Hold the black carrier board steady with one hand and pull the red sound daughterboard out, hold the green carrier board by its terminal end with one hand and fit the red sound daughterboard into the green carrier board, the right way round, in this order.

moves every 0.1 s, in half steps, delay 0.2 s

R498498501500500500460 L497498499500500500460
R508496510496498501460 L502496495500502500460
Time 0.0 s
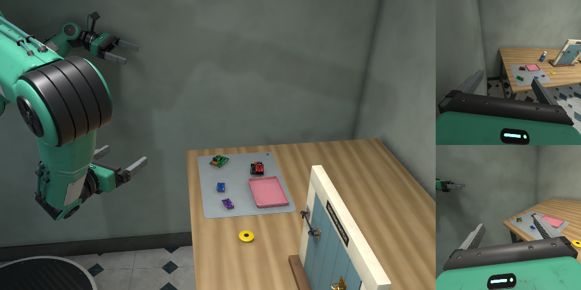C531 R438634455547508588588500453110e445554365 L421610584594528483481505402110e301638546

R522492524493492505469 L510494486501504502460
R542486544490488508500 L519492476501506504463
R559484559486486509500 L525490471502506506500
R569482570484486508500 L527488469502506506500
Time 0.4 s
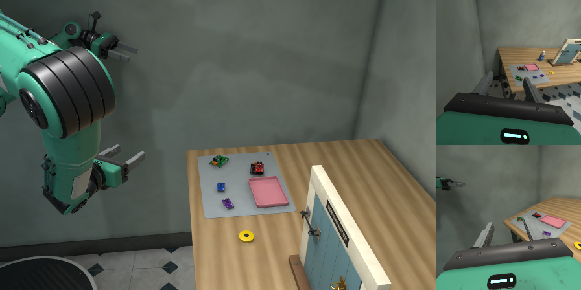C531 R443633461542513590591501458067e447549367 L423609581594530481479505402050e303637546

R572482571484488508500 L524486467500506504500
R572482571483488506500 L522484468501506504500
R572482571483488506500 L524484467501506504500
R572482571483490506500 L525484469502506506500
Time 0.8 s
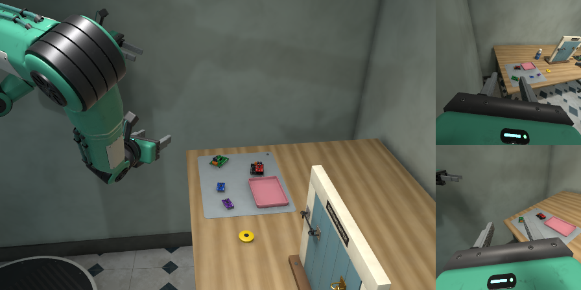C531 R459630476532526591594502467067e449542370 L430607574591534477474505404050e309635546

R574482571482492504500 L525486469502506506500
R559484555486492503500 L521488475500506504500
R534486534493494503500 L511490483
R521492522494498500500 L504492488500502500500
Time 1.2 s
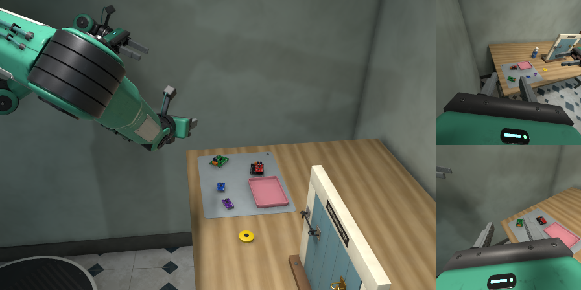C531 R474627491524538590596502473067e449549369 L436604568589538474470505405050e316633547

R518492519496500500500 L503492490
R517494517496498500500 L505494492500502500500
R520494518494498500500 L505494492
R518492519494498502500 L505494492501502502500
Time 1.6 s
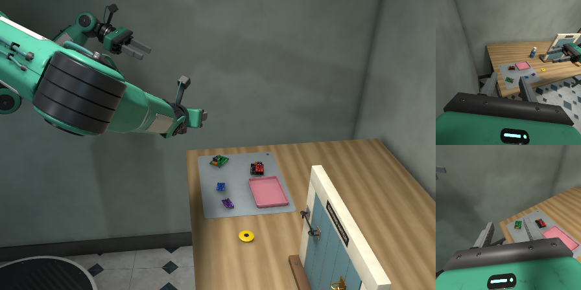C531 R479625495522541588597502475067e449554369 L437603566588538472468505405050e317632547

R515492518496498501500e513506517 L505494492
R512494515e515496518 L504494492
R509492514497498499500e515492516 L502496493
R509492512496498500500e514494514 L500496494500502500500
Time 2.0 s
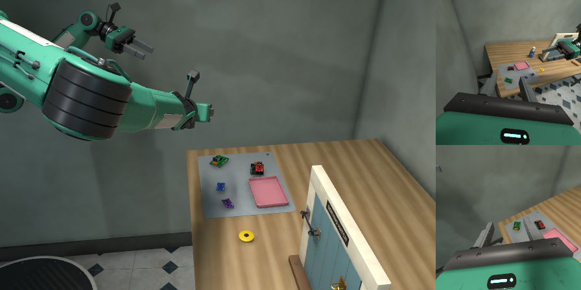C531 R483625499520544588597502476067e451555372 L439603564588539472467505406050e319632547

R509494512496500501500e514492514 L500496496
R509494512496500501500e515496516 L502496495
R511492511e515490516 L502496495501500502500
R508494510496498500500e515490516 L502496493
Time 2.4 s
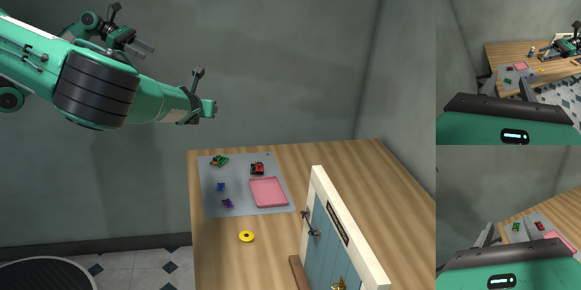C531 R486624501519546587597502477067e453554374 L440602563587539471467505406050e320631547

R509492512e515488518 L502494493500502500500
R509492512e513488518 L502494495500502500500
R508492510496500501500e513492517 L502496495
R508494510496498501500e510494515 L502494493
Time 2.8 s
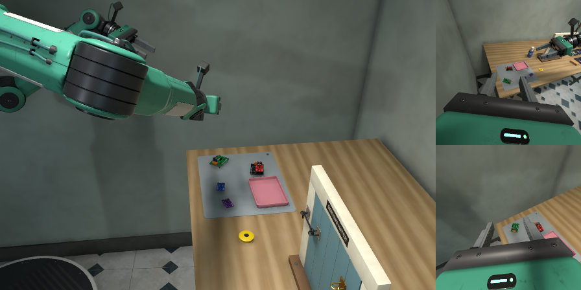C531 R489623504518548586598502478067e456551378 L441602562587540470466505406050e322631547

R509494512496498500500e513492517 L502496493500502500500
R516492520494498500500e519488529 L505494490501502502500
R533482532490496502500e527480543 L513490482501504502500
R545480541486494503500e531480555 L519488476501504502500
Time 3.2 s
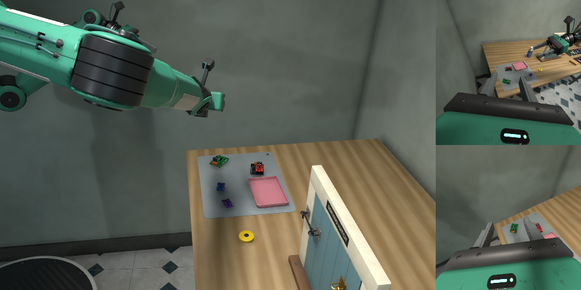C531 R492622507517551584598502480067e458548382 L442601560586541470465505406050e323630546

R554476548482494503500 L525486469501504504500
R565472553475494503500 L533482462502506506500e541482506
R572464556471492502500e535468594 L538480454502508506500
R571460552467492502500 L541482450500510506500
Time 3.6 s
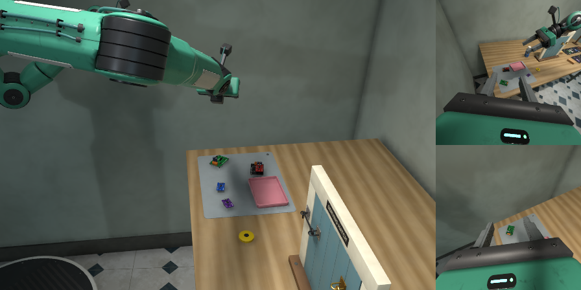C531 R504618517511562577599502484067e465544396 L449598553584544467461504408050e329626546

R564456544465494503500 L542480448500510506500
R555460533462496501500 L541482450503510507500
R546462519462496501500 L539486451503508507500e541462508
R536466510462496501500 L536490454502508506500e533460524
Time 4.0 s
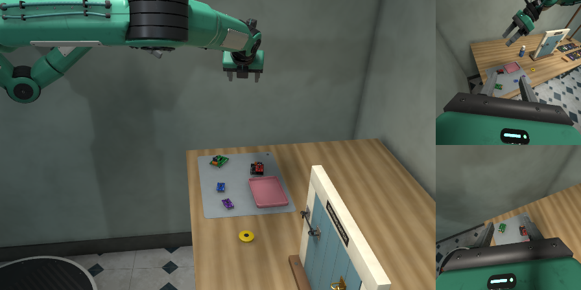C531 R519610526506580559599501489067e471536417 L458595543579548461454503411050e339620545

R527472503462498501500 L531494458502508506500e532464518
R521478499462500501500 L531496463502508506500
R518482496463500503500 L529500463502508506500e534468500
R517490494463502503500 L526504467502508506500e526466514
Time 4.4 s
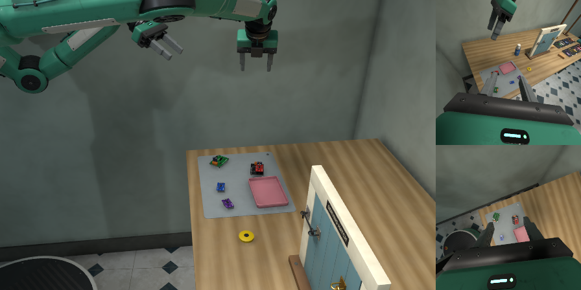C531 R526604528503594535600500491067e472529434 L467594533574553458449502414050e346613548

R514494497465502503500 L522508473500508504500e522470518
R510500498467502502500e490522587 L516508479500506504500
R508504499473502502500e490534574 L511506483501504504500
R506504500481502501500 L506504487501504502500e513484506
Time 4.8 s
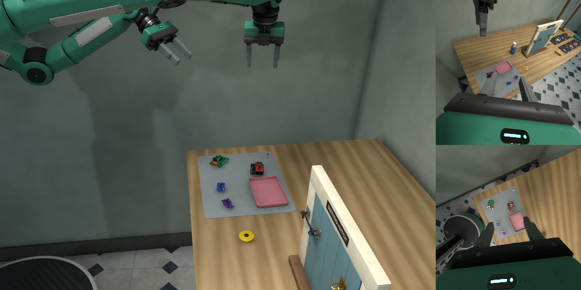C531 R530602527501600509599500490067e470528452 L472596528569556454444500417050e351607550

R502502499489502500500 L502502493e507486512
L497498499
hold
hold
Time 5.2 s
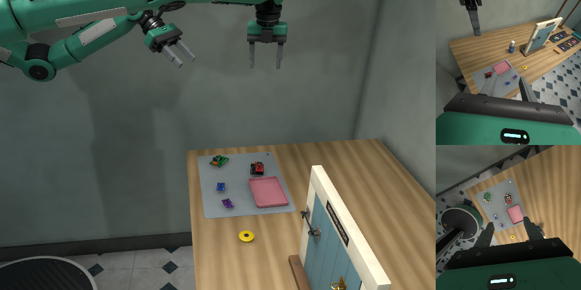C531 R532604527500600500599500488067e469531459 L474597526567557453443500418050e352605551

hold
hold
hold
R491494499 L494496500
hold
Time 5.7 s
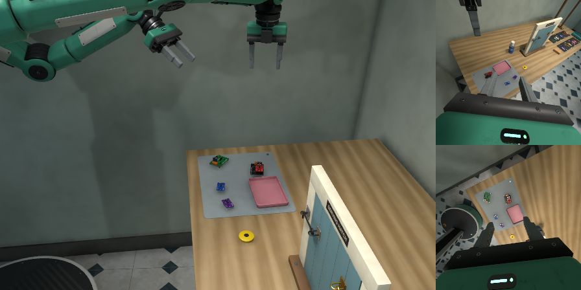C531 R532604527500600500599500488067e469531459 L474597526567557453443500418050e352606551

hold
hold
hold
R496500500 L496500500
R496506500e497518514 L496506500e504504500
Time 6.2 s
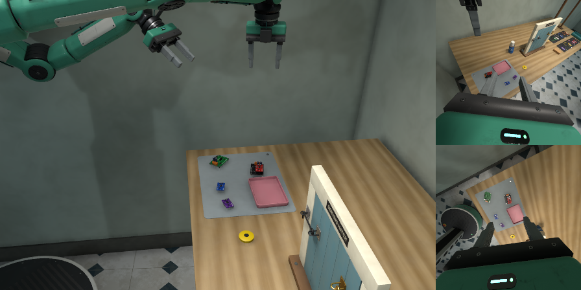C531 R531603527500600500599500488067e469530458 L474597526567557453443500418050e352606551

R496514500e497528514 L496514500e505512502
R496522500e498536511 L498522501e507520502
R496528500e498540511 L498530501e506528500
R495536498e498546511 L497538499e504536499
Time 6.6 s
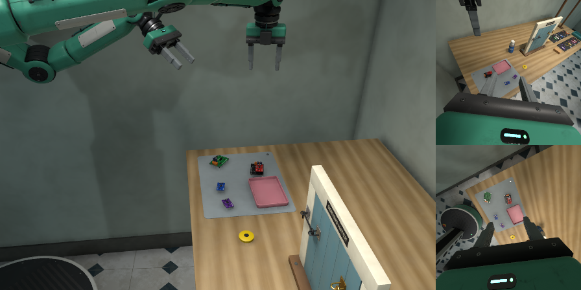C531 R531605527500600500599500488067e469533459 L473599526567557453443500418050e352608551

R496542500e499552513 L496544500e504540499
R497548499e499556513 L496548500e501542497
R496546500e499554513 L496546501e502540499
R496540500e498550511 L496540501e504536500
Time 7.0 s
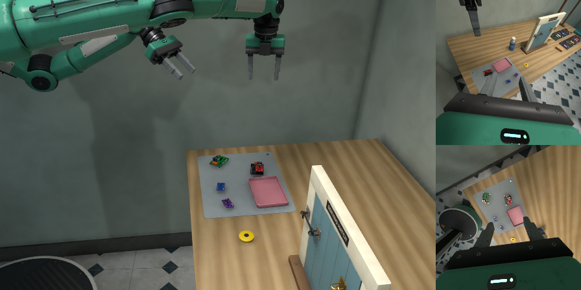C531 R531615527500600500599500488067e469543459 L474609526567557453443500418050e351618551

R496534500e498548511 L496536500e504534500
R495532498e498546511 L496534500e506534500
R495538498e498548511 L497538499e506536498
R497538499e498550511 L497538499e506536498
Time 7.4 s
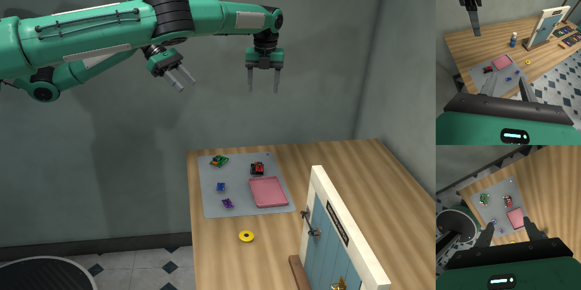C531 R531625527500600500599500488067e469552459 L473619526567557453443500418050e351627551

R497536499e498548511 L497536499e504534500
R496534500e498546511 L496534500e504534500
R496534500e498546511 L496534501e504534500
R496534500e498546511 L496536501e504534500
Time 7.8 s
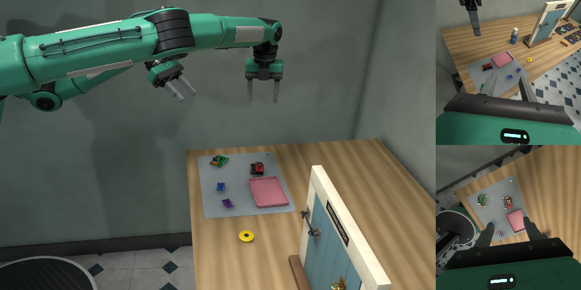C531 R531633527500600500599500488067e469561459 L474627526567557453443500418050e351636551

R496534500e498546511 L497536499e504534500
R496536500e498546511 L497536499e504534500
R495536498e498548511 L497536499e504536499
R497538499e498550511 L496540500e504538499
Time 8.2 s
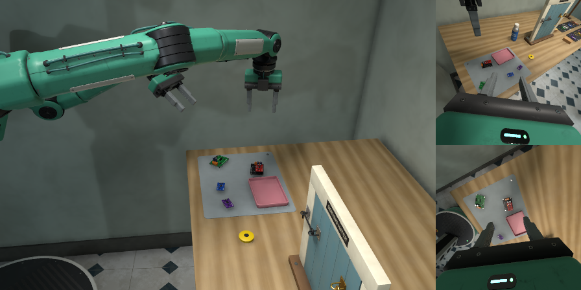C531 R531642527500600500599500488067e469569459 L474635526567557453443500418050e351644551

R497538499e498550511 L496540500e504538499
R496536500e497548510 L498536501e504536500
R496536500e499548509 L498538501e504536500
R497536499e497548510 L497538499e504536499
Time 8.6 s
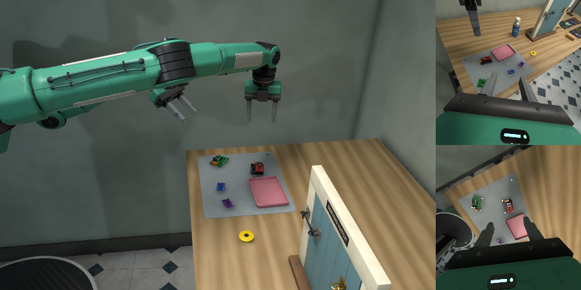C531 R531651527500600500599500488067e469578459 L473644526567557453443500418050e351653551

R497536499e498546511 L496536500e504536499
R496536500e498546511 L496536500e504536500
R496536500e499548509 L497538499e504536500
R496538500e499548509 L497538499e504536500
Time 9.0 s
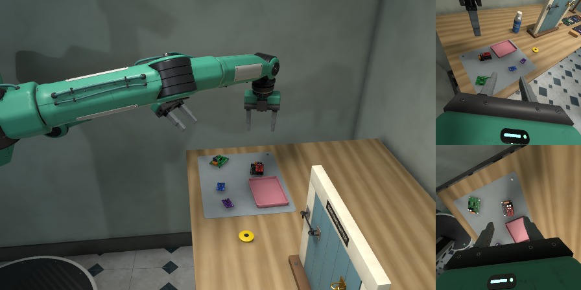C531 R531658527500600500599500488067e469585459 L473652526567557453443500418050e351659551

R497538497e499548509 L498536501e504536500
R497536499e497548510 L496538501e504538500
R496538500e498550511 L496540500e504540499
R496538500e497550510 L497540499e504538499
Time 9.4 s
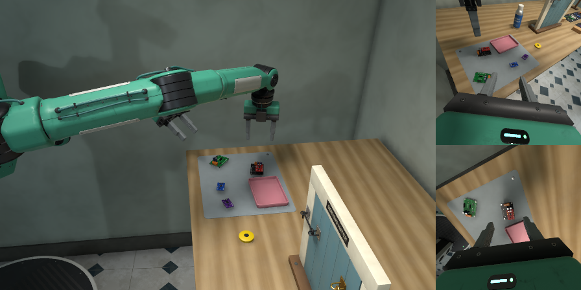C531 R531667527500600500599500488067e469593459 L474661526567557453443500418050e352668551

R497536499e499548509 L497536499e504536500
R497536499e497548510 L497536499e504536500
R496534500e497546510 L498534501e504536500
R496526500e497542510 L498528501e507532502
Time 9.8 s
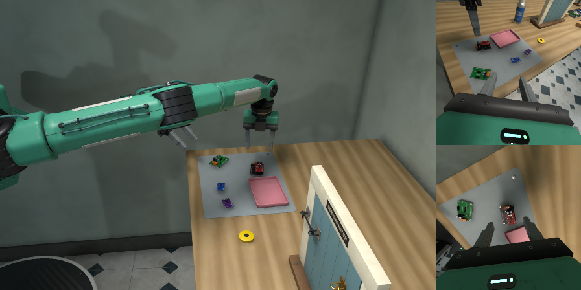C531 R531676527500600500599500488067e469602459 L473669526567557453443500418050e352677551

R497518499e497534510 L496520500e506524500
R497512499e499524509 L496512500e504514499
Le504504499
hold
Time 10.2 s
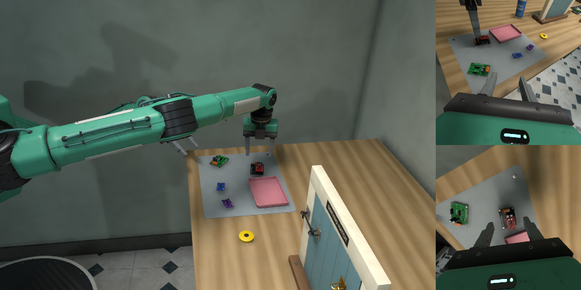C531 R531682527500600500599500488067e469610459 L473676526567557453443500418050e352685551

hold
hold
hold
Re503526503
Re506540498
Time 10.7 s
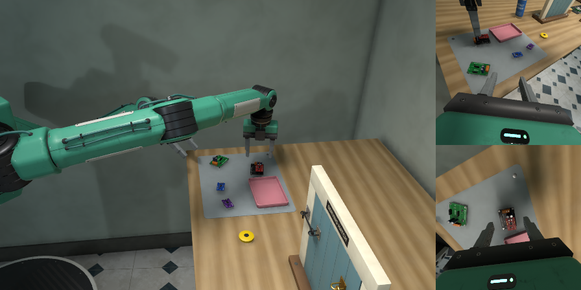C531 R531683527500600500599500488067e469611459 L473677526567557453443500418050e352685551

Re506542498
Re503534501
Re501532502
Re501540504
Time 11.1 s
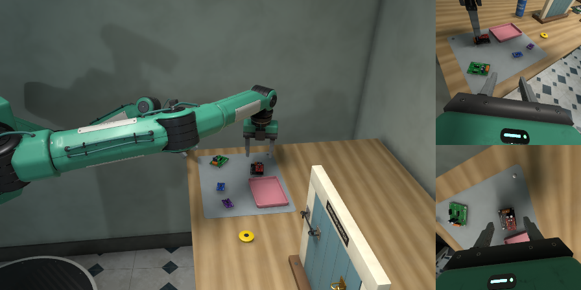C531 R531683527500600500599500488067e470617457 L473677526568557453443500418050e352685551

Re500538504
Re499536509 Le504498500
Re497536510 Le502498499
Re495534510
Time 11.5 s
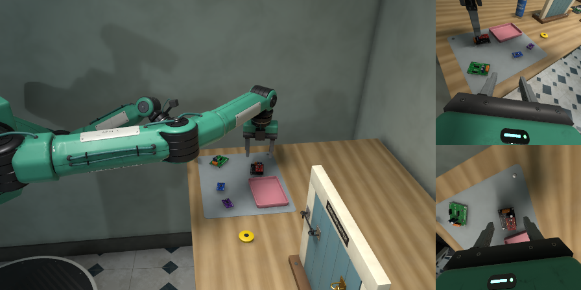C531 R531683527500600500599500488067e470625455 L473677526567557453443500418050e352686551

hold
R497498499
R497496499
hold
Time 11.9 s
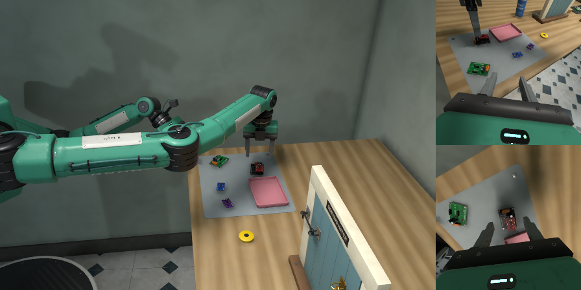C531 R531683527500600500599500488067e470629456 L473677526567557453443500418050e352685551

hold
R494518502500500500493
R493538503
R493546503500498500500
R494540500
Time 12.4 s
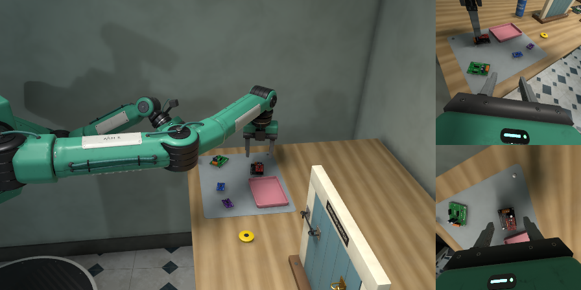C531 R531686527500600500599500488060e470631456 L473677526568557453443500418050e352685551

R494532500
R496524500
hold
R497500499
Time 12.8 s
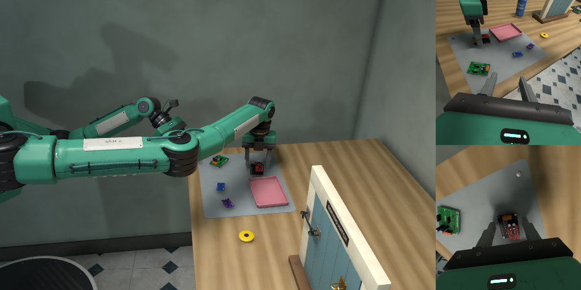C531 R530695528500600500599500489060e470634456 L473677526567557453443500418050e352685551

R497498499500500500473
R497498499
hold
hold
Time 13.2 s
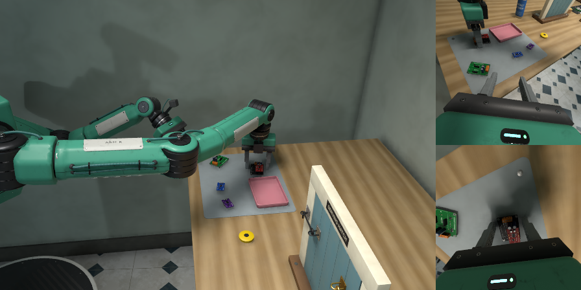C531 R530696528499600500599501489045e470634457 L473677526568557453443500418050e352685551

hold
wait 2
R496472500
R495452498500504500500
R488456496500516500500
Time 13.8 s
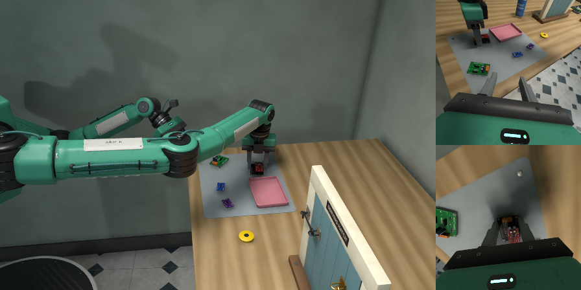C531 R530694528499600500599501489044e470634456 L473677526567557453443500418050e352685551

R479476495500530500500
R478488493500536500500
R478494493500538500500
R476496494500538500500
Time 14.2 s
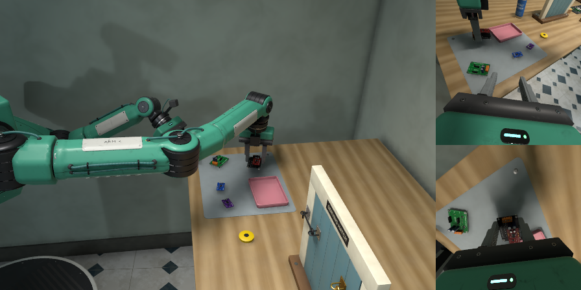C531 R528688527500600500597500474044e471631453 L473677526567557453443500418050e352685551

R476498492500538500500
R476498492500538500500
R476498492500538500500
R476496492501538502500
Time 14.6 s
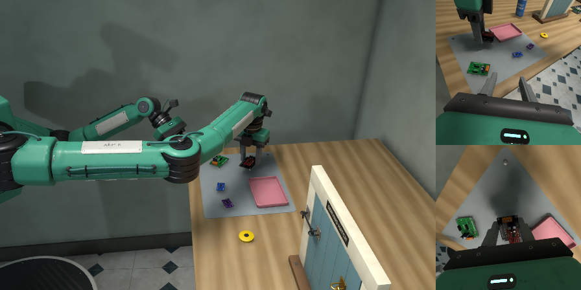C531 R523688525500600500585500448044e471632448 L473677526567557453443500418050e352685551

R475496490501538502500
R475496490500538500500
R476496492500538500500
R475496490500538500500
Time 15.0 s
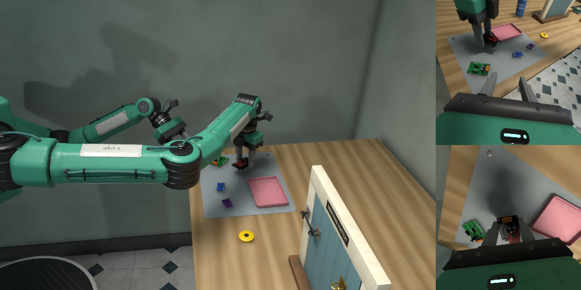C531 R518688523500600500564500423044e472633441 L473677526567557453443500418050e352685551

R475498490498538501500
R475498490498538501500
R475498490500538500500
R474498488500538500500
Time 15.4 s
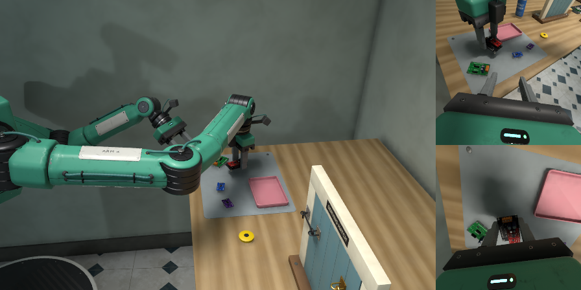C531 R513688521500600500539500408044e472633437 L473677526567557453443500418050e352685551

R473496491500538500500
R473496491500536500500 L499494498
R472496489501538502500 L503492497
R472498489501538502500 L508486493
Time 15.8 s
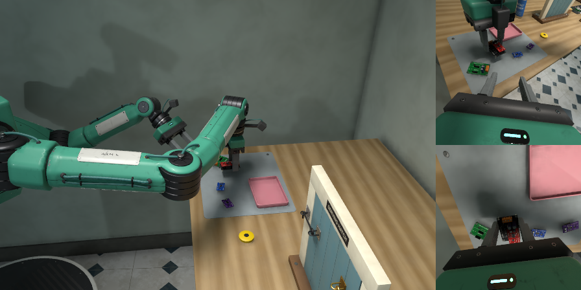C531 R508688519500600500512500401044e472634433 L473677526567557453443500418050e352685551

R472498489500538500500 L511482489
R472498489500538500500 L515480488e521476509
R473496491500538500500 L518484487e520470518
R471496492500538500500 L520498486e518474508
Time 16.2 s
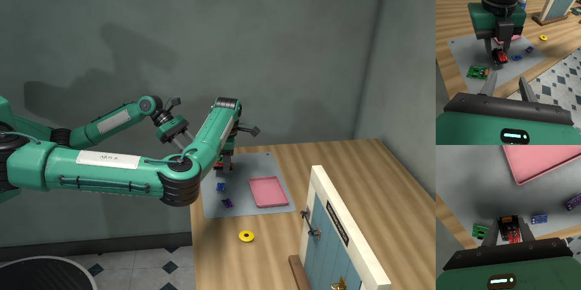C531 R502688517500600500483500401044e472635428 L476674523567557453443500418050e355682551

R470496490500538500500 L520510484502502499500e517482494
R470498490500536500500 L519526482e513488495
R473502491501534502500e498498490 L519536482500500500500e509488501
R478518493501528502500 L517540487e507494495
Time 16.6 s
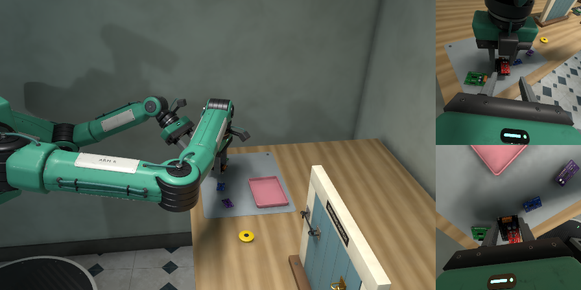C531 R497688515501600500459500409044e472635426 L481675521567557453442500418050e357678552

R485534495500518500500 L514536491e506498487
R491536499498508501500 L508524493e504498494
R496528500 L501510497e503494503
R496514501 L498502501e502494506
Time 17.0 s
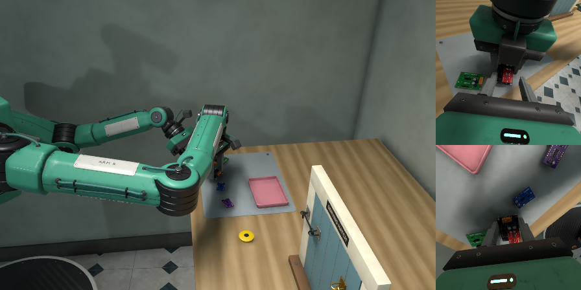C531 R494694514500600500443500418044e471637423 L485684518567558453442500418050e359677551

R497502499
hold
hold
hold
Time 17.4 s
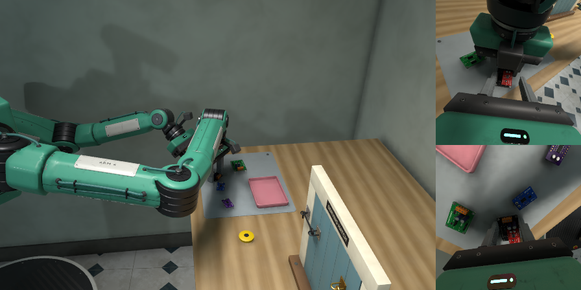C531 R493696514500600500443499418044e471638424 L485685518567558453443500418050e358677552

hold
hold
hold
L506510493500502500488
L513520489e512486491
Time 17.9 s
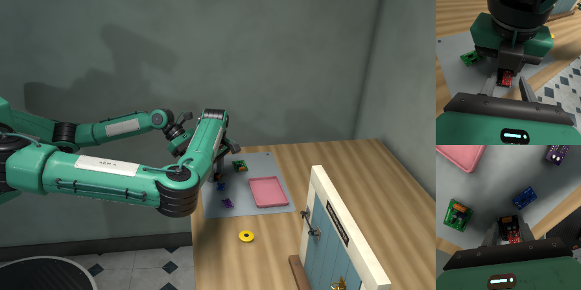C531 R493696514500600500443499418044e471638424 L485685518567558453443500418050e358677552

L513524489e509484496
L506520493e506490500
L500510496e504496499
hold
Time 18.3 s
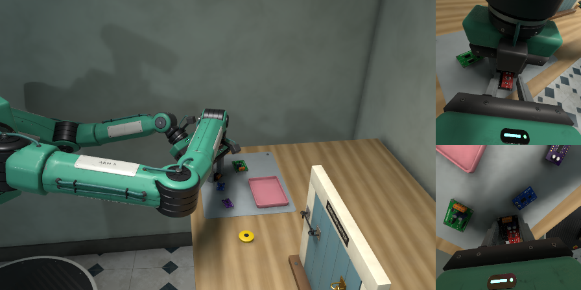C531 R493696514500600500443499418044e471637424 L488689516566558453442500419038e360675551

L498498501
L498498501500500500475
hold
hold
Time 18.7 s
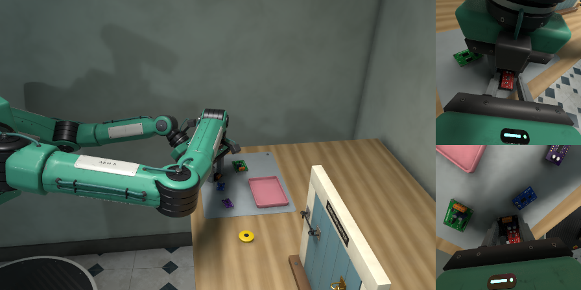C531 R493696514500600500443499418044e471637424 L488690516566558452442500419037e360675551

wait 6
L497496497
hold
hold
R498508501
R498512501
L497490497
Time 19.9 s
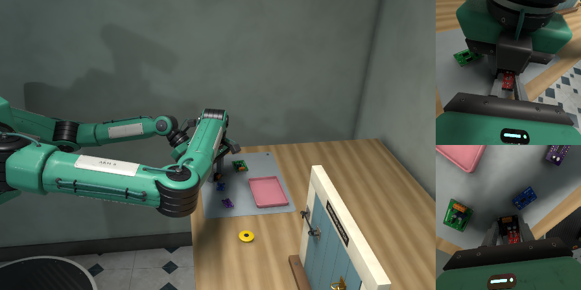C531 R493696514500600500443499418044e471637423 L488690516567558453442500418024e360675551

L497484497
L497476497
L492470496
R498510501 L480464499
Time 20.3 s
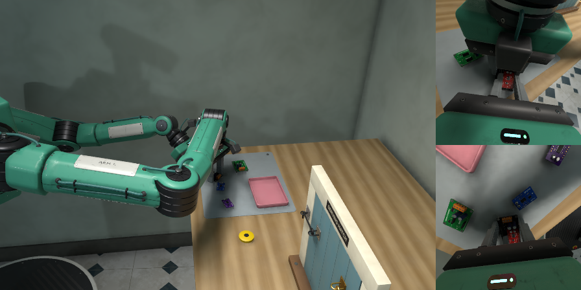C531 R493696514499600500443499418044e471638424 L488690516566559453442500418024e361674551

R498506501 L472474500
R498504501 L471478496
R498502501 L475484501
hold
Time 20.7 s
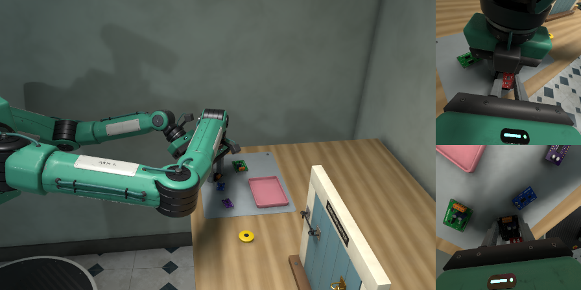C531 R493696514500600499443499418044e471638424 L485684515567558453442500418024e359675553

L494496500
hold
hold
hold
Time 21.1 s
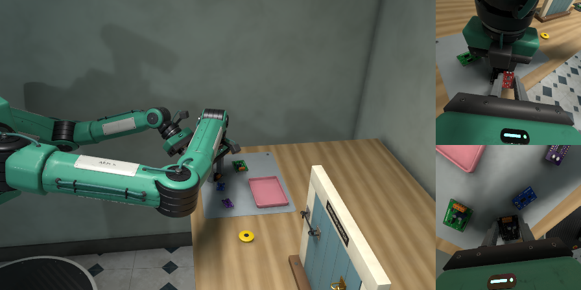C531 R493696514500600499443499418044e471638424 L482683516566558452442500419024e357677555

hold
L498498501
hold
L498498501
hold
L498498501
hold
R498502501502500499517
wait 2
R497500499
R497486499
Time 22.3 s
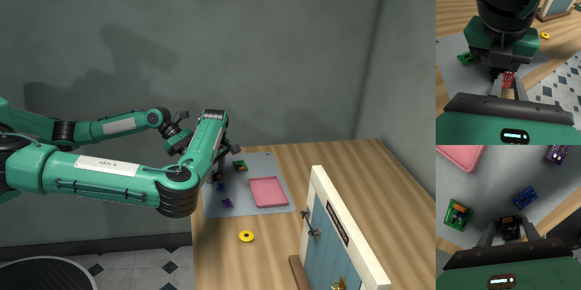C531 R493696514500600500443500418061e471638423 L482683516566558452442500419024e357677555

R497462499
R500450500501494497506
R501456502502484495500 L498496501
R503472503505476492500 L499496503498498501500
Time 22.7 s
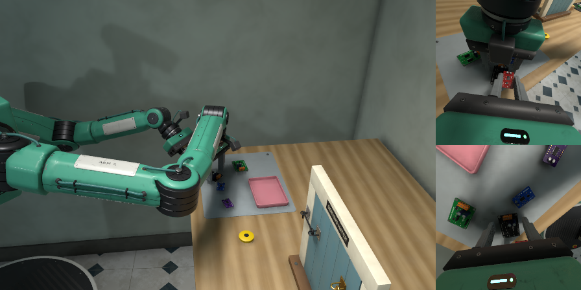C531 R494690514500600500444501417067e471636423 L482683516566558452442500419024e357677555

R507484502507468489500 L501494502
R510490503508464486500 L501494502497500499500
R510492503508464486500 L503494501497500499500
R510494505508466488500 L503494501498498501500
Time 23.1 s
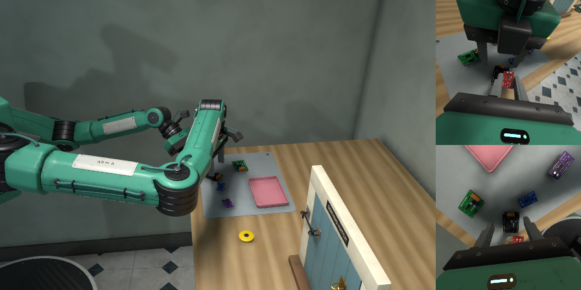C531 R495686514507600506464508407067e471634420 L483682516567557452442499418024e357676555

R512494504507466489500 L503492501498498501500
R512494504507464489500 L501494504
R510492505508464488500 L502494506498500501500
R512492504508464488500 L504494505
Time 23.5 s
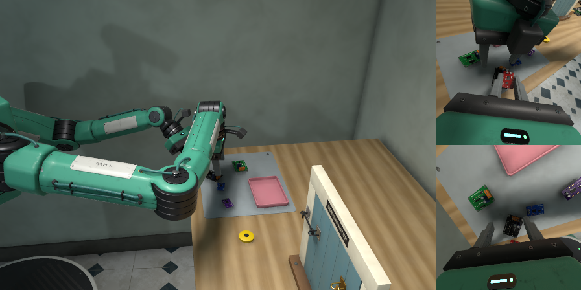C531 R498686515513598514491515402067e471634417 L484681516567557452443497418024e358675555

R514494503508464486500 L503492503498498501500
R515494505508464486500 L501492504
R513492506508466488500 L500494506
R515492505508466488500 L500494506
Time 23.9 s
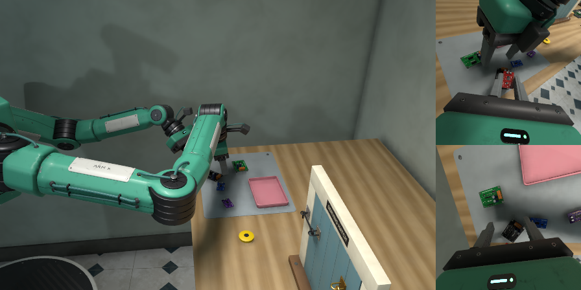C531 R502685516516596524520520404067e470634413 L485680517567557452444496417024e359674554

R515494505508464488500 L500494506
R513496506508464488500 L500494506
R513496506508466488500e498494488 L499496509
R515494505508464486500e498494488 L499494509
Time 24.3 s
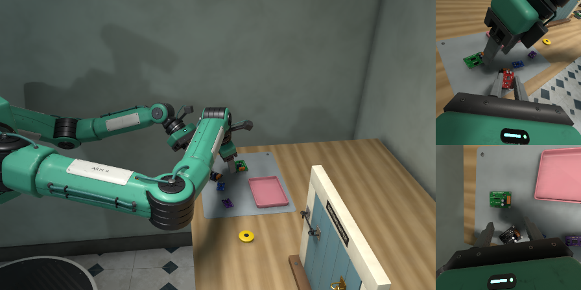C531 R505684518516593534546523414067e469635410 L485679519567557452444496417024e359673555

R514494503508464486500e498506494 L497494510
R512496504508466488500e498508494 L497494510
R513496506508466488500 L495496510
R513494506508464488500 L496496512
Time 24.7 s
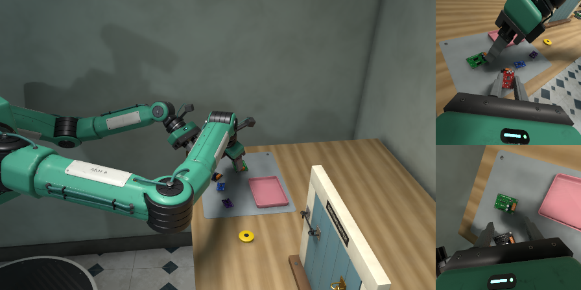C531 R508684519515589542567523429067e469634408 L486679521567557452444496417024e359673555

R510498505507464489500 L496494512
R510498505508464488500 L495496510
R510498505508464488500 L493496511502500499500
R510500505508466486500 L493498511e497494510
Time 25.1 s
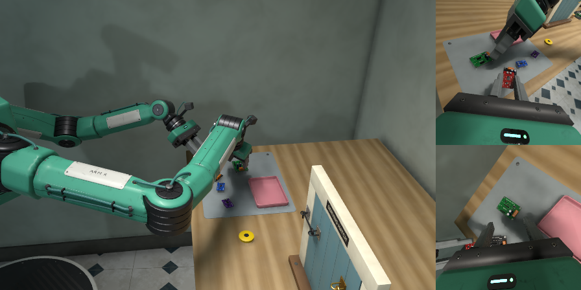C531 R512683520509585552587520454067e468636406 L485679523567557452444496417024e359673557

R508500505508466486500 L493498509
R506502504508464488500 L495498508502502499500
R506502504507464489500 L495500510
R506502504508464488500 L495500510502500499500
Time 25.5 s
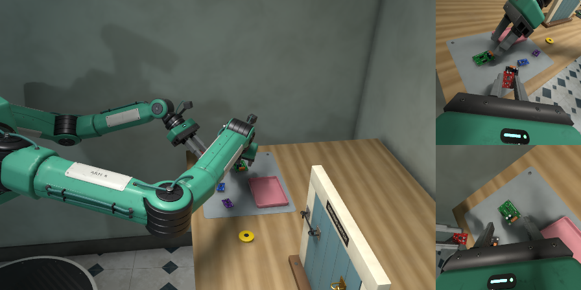C531 R514684521501581558597513479067e468638407 L484679526567557452443497418024e358672559

R504504505508464488500 L495500508502500499500
R503504503507466489500 L496500506504502499500
R501504504507470489500 L495500504
R500504504505476492500 L497500503
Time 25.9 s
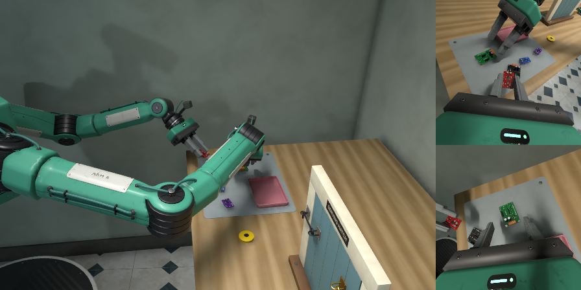C531 R516685522492578562600506506067e469640410 L484679527567558453443499418024e358672560

R499500503504482492500 L498500501502500499500
R498498501502490495500
hold
hold
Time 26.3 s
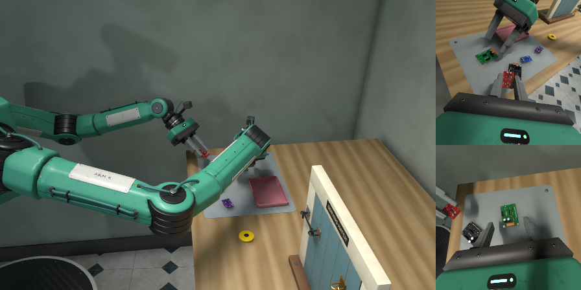C531 R516686523487577563598500520067e469642412 L484680528567558453443500418024e357672560

hold
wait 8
R500510504500500500493
R500524511
R499530513
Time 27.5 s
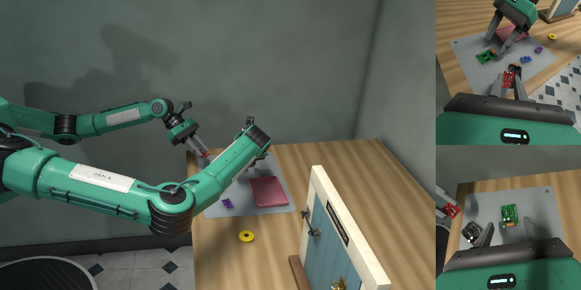C531 R516687523487577563598500520060e469642412 L484680528567558453443500418024e357672560

R497526510
R498520505
R498516505
R497508503
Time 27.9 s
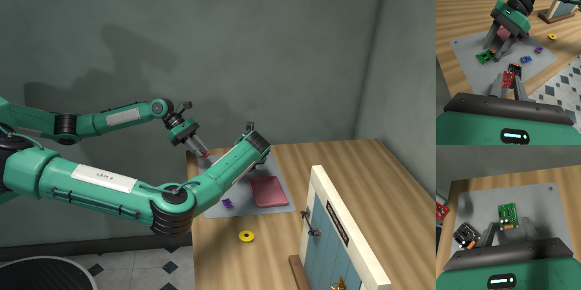C531 R516693525487577563598500521060e469645415 L484680528567558453443500418024e357672560

hold
R497498499500500500473
hold
hold
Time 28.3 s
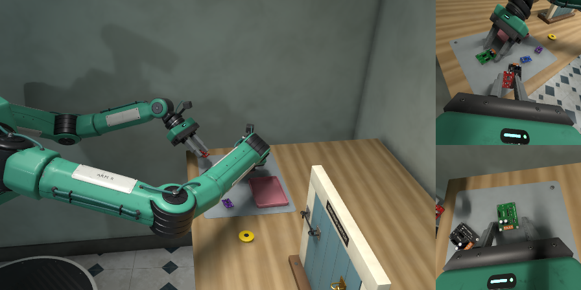C531 R516695526487577563598500521048e469645415 L484680528567558453443500418024e357672560

R498498501
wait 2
R494482502499496498500
R491470504499492498500
R483474506500482500500
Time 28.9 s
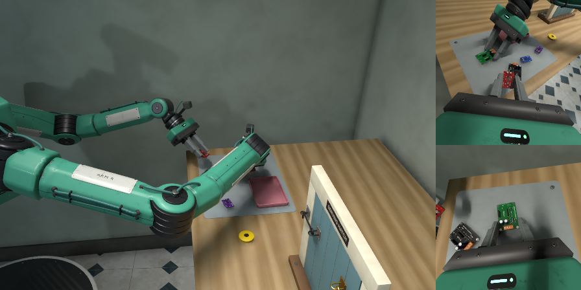C531 R516695526487577563598500521044e469645415 L484680528567558453443500418024e357672560

R474488510500472500500
R471496513500466500500
R470496516500464500500 L498496501
R469496514500464500500 L502490506
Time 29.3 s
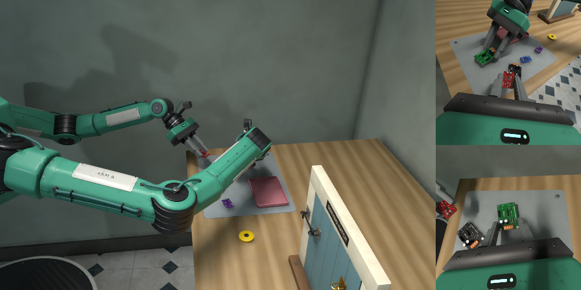C531 R513691527479577560594500533044e469645418 L484680528567558453443500418024e357672560

R469496514500464500500 L508486510
R469498514500464500500 L515488518
R467498515500464500500 L522494524
R467498515498466501500 L523512528
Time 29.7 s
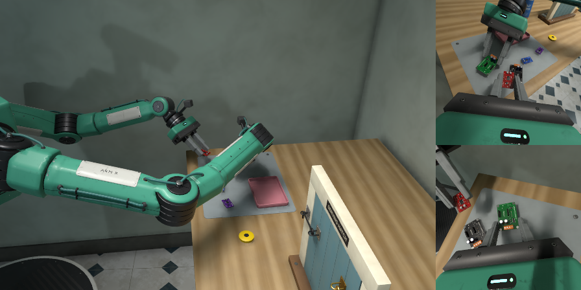C531 R506691530462577552580500560044e470646429 L486678529567558453442500418024e359670559

R469498514498468501500 L522532524
R475504514500472500500 L516536520
R480514510500478500500 L511530513
R489520504 L505518507
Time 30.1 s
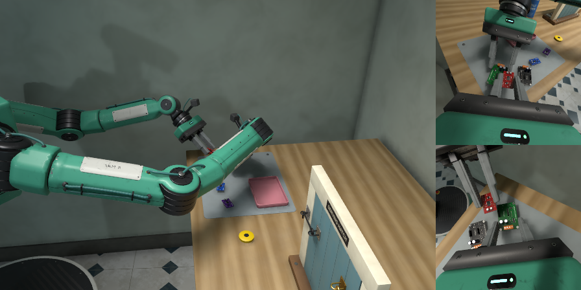C531 R500691534450577540563501578044e470646439 L491682535567558453442500418024e363666557

R494520500499498498500 L501506504
R497512499
hold
hold
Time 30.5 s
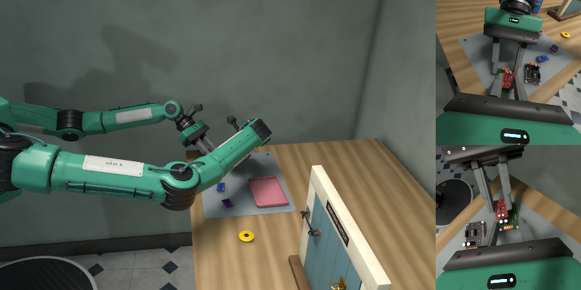C531 R498695535447577537557500582044e470648441 L493686536567558453443500418024e363665555

hold
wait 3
L496504501498502501500
L496508501496504500500
L498510501
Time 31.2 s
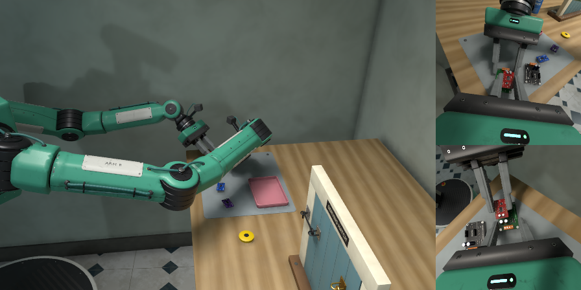C531 R498695535447577536557500582044e470648441 L493686537567558453443500418024e364665555

L497508499
L497508499
L497512499
L497516499
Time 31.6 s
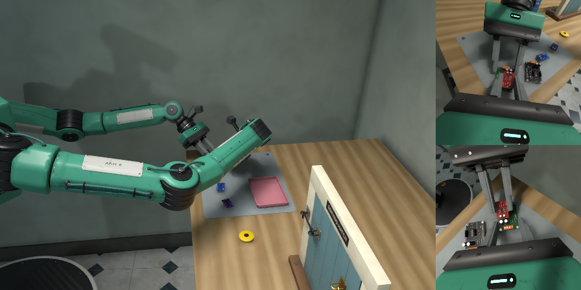C531 R498695535447577536557500582044e470648441 L493688537566556451441499419024e364666555

L497520499
L497520499
hold
hold
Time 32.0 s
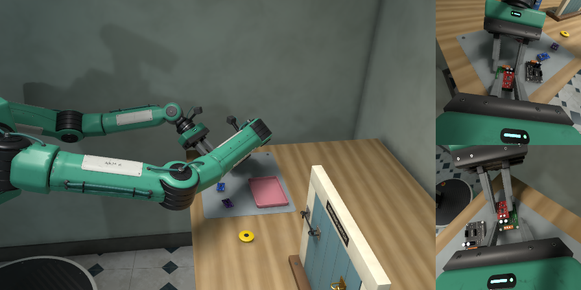C531 R498695534447577537557500582044e470648441 L493689537567555451441499419024e363667554

hold
L497504499
L497496499
L497494499
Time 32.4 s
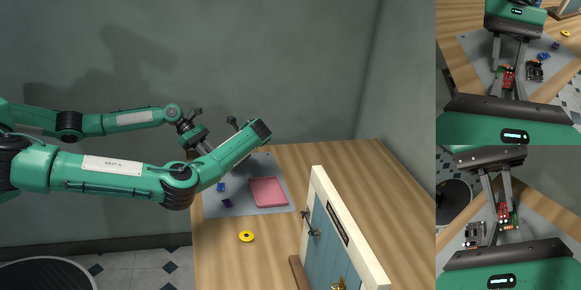C531 R498695534447577537557500582044e470648441 L493690537567556451442499419024e363667554

hold
hold
hold
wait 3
L497496499
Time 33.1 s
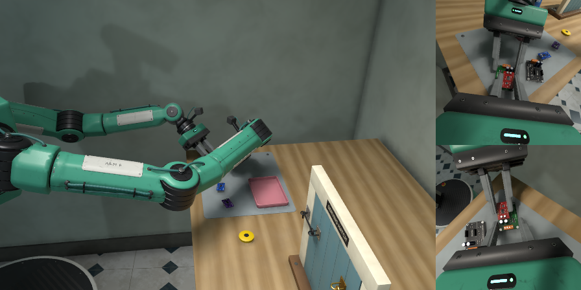C531 R498695534447576537557500582044e470648441 L493690537566557451442499419024e364666554

R496506500499500498517 L497498499500500500515
hold
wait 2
R497504497 L496496500
R500490489 L489482493
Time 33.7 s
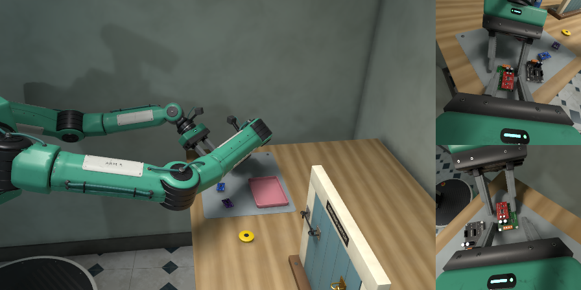C531 R499695535447576537557500582060e470648441 L493690537566557451442498419039e364666554

R506472481499500498515 L482464486500500500521
R515452471 L474450478e486506520
R519444465 L468442471e485506523
R526436456 L461436464e484510521
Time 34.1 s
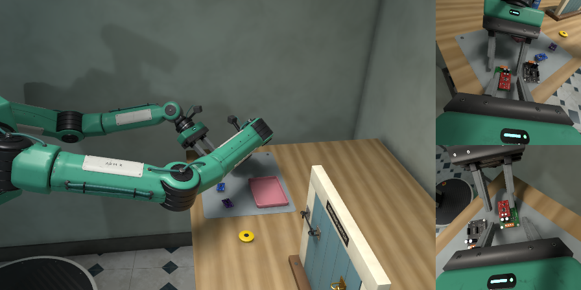C531 R500691532447577536557500582076e470645438 L491685534566557451442498419051e361668557

R529432451e507464485 L457432459e486510518
R529438451 L459438460e490504512
R523446459 L464448467e493500509
R515462473 L474462476497502499500
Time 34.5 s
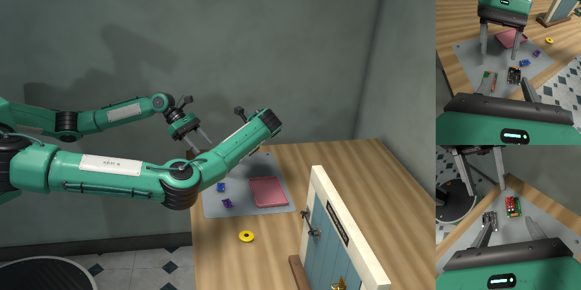C531 R506678522448577536557500582075e472638433 L482672527566557452442499419060e358670562

R508474482 L482474486
R503486490 L491484493
L495492498500500500500
hold
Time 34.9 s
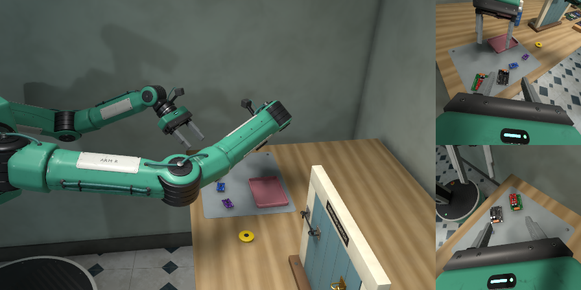C531 R510671517447577537557500582075e472636431 L478665522566557451441498419060e357670563

hold
hold
hold
hold
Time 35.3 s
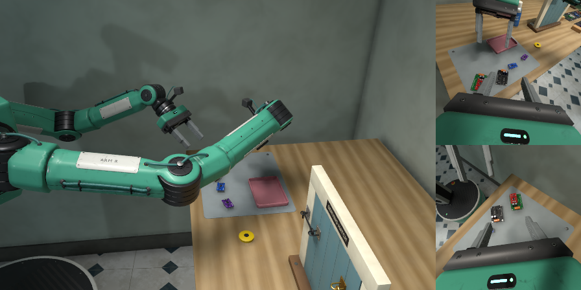C531 R510671517447577536557500582075e472636431 L477664522566557451441498419060e357670563

hold
hold
hold
hold
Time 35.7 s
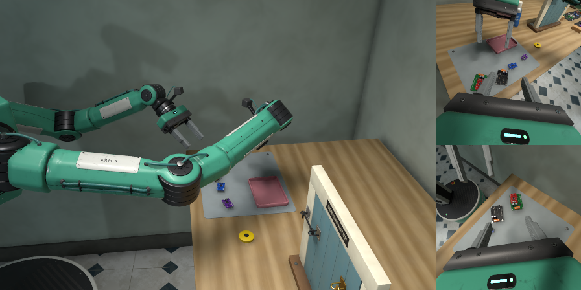C531 R510671517447577536557500582075e472636431 L477664522566557451441498419060e357670563

hold
hold
hold
hold
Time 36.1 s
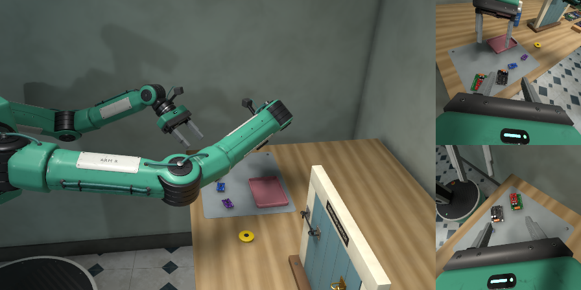C531 R510671517447577536557500582075e472636431 L477664522566557451441498419060e357670563

done
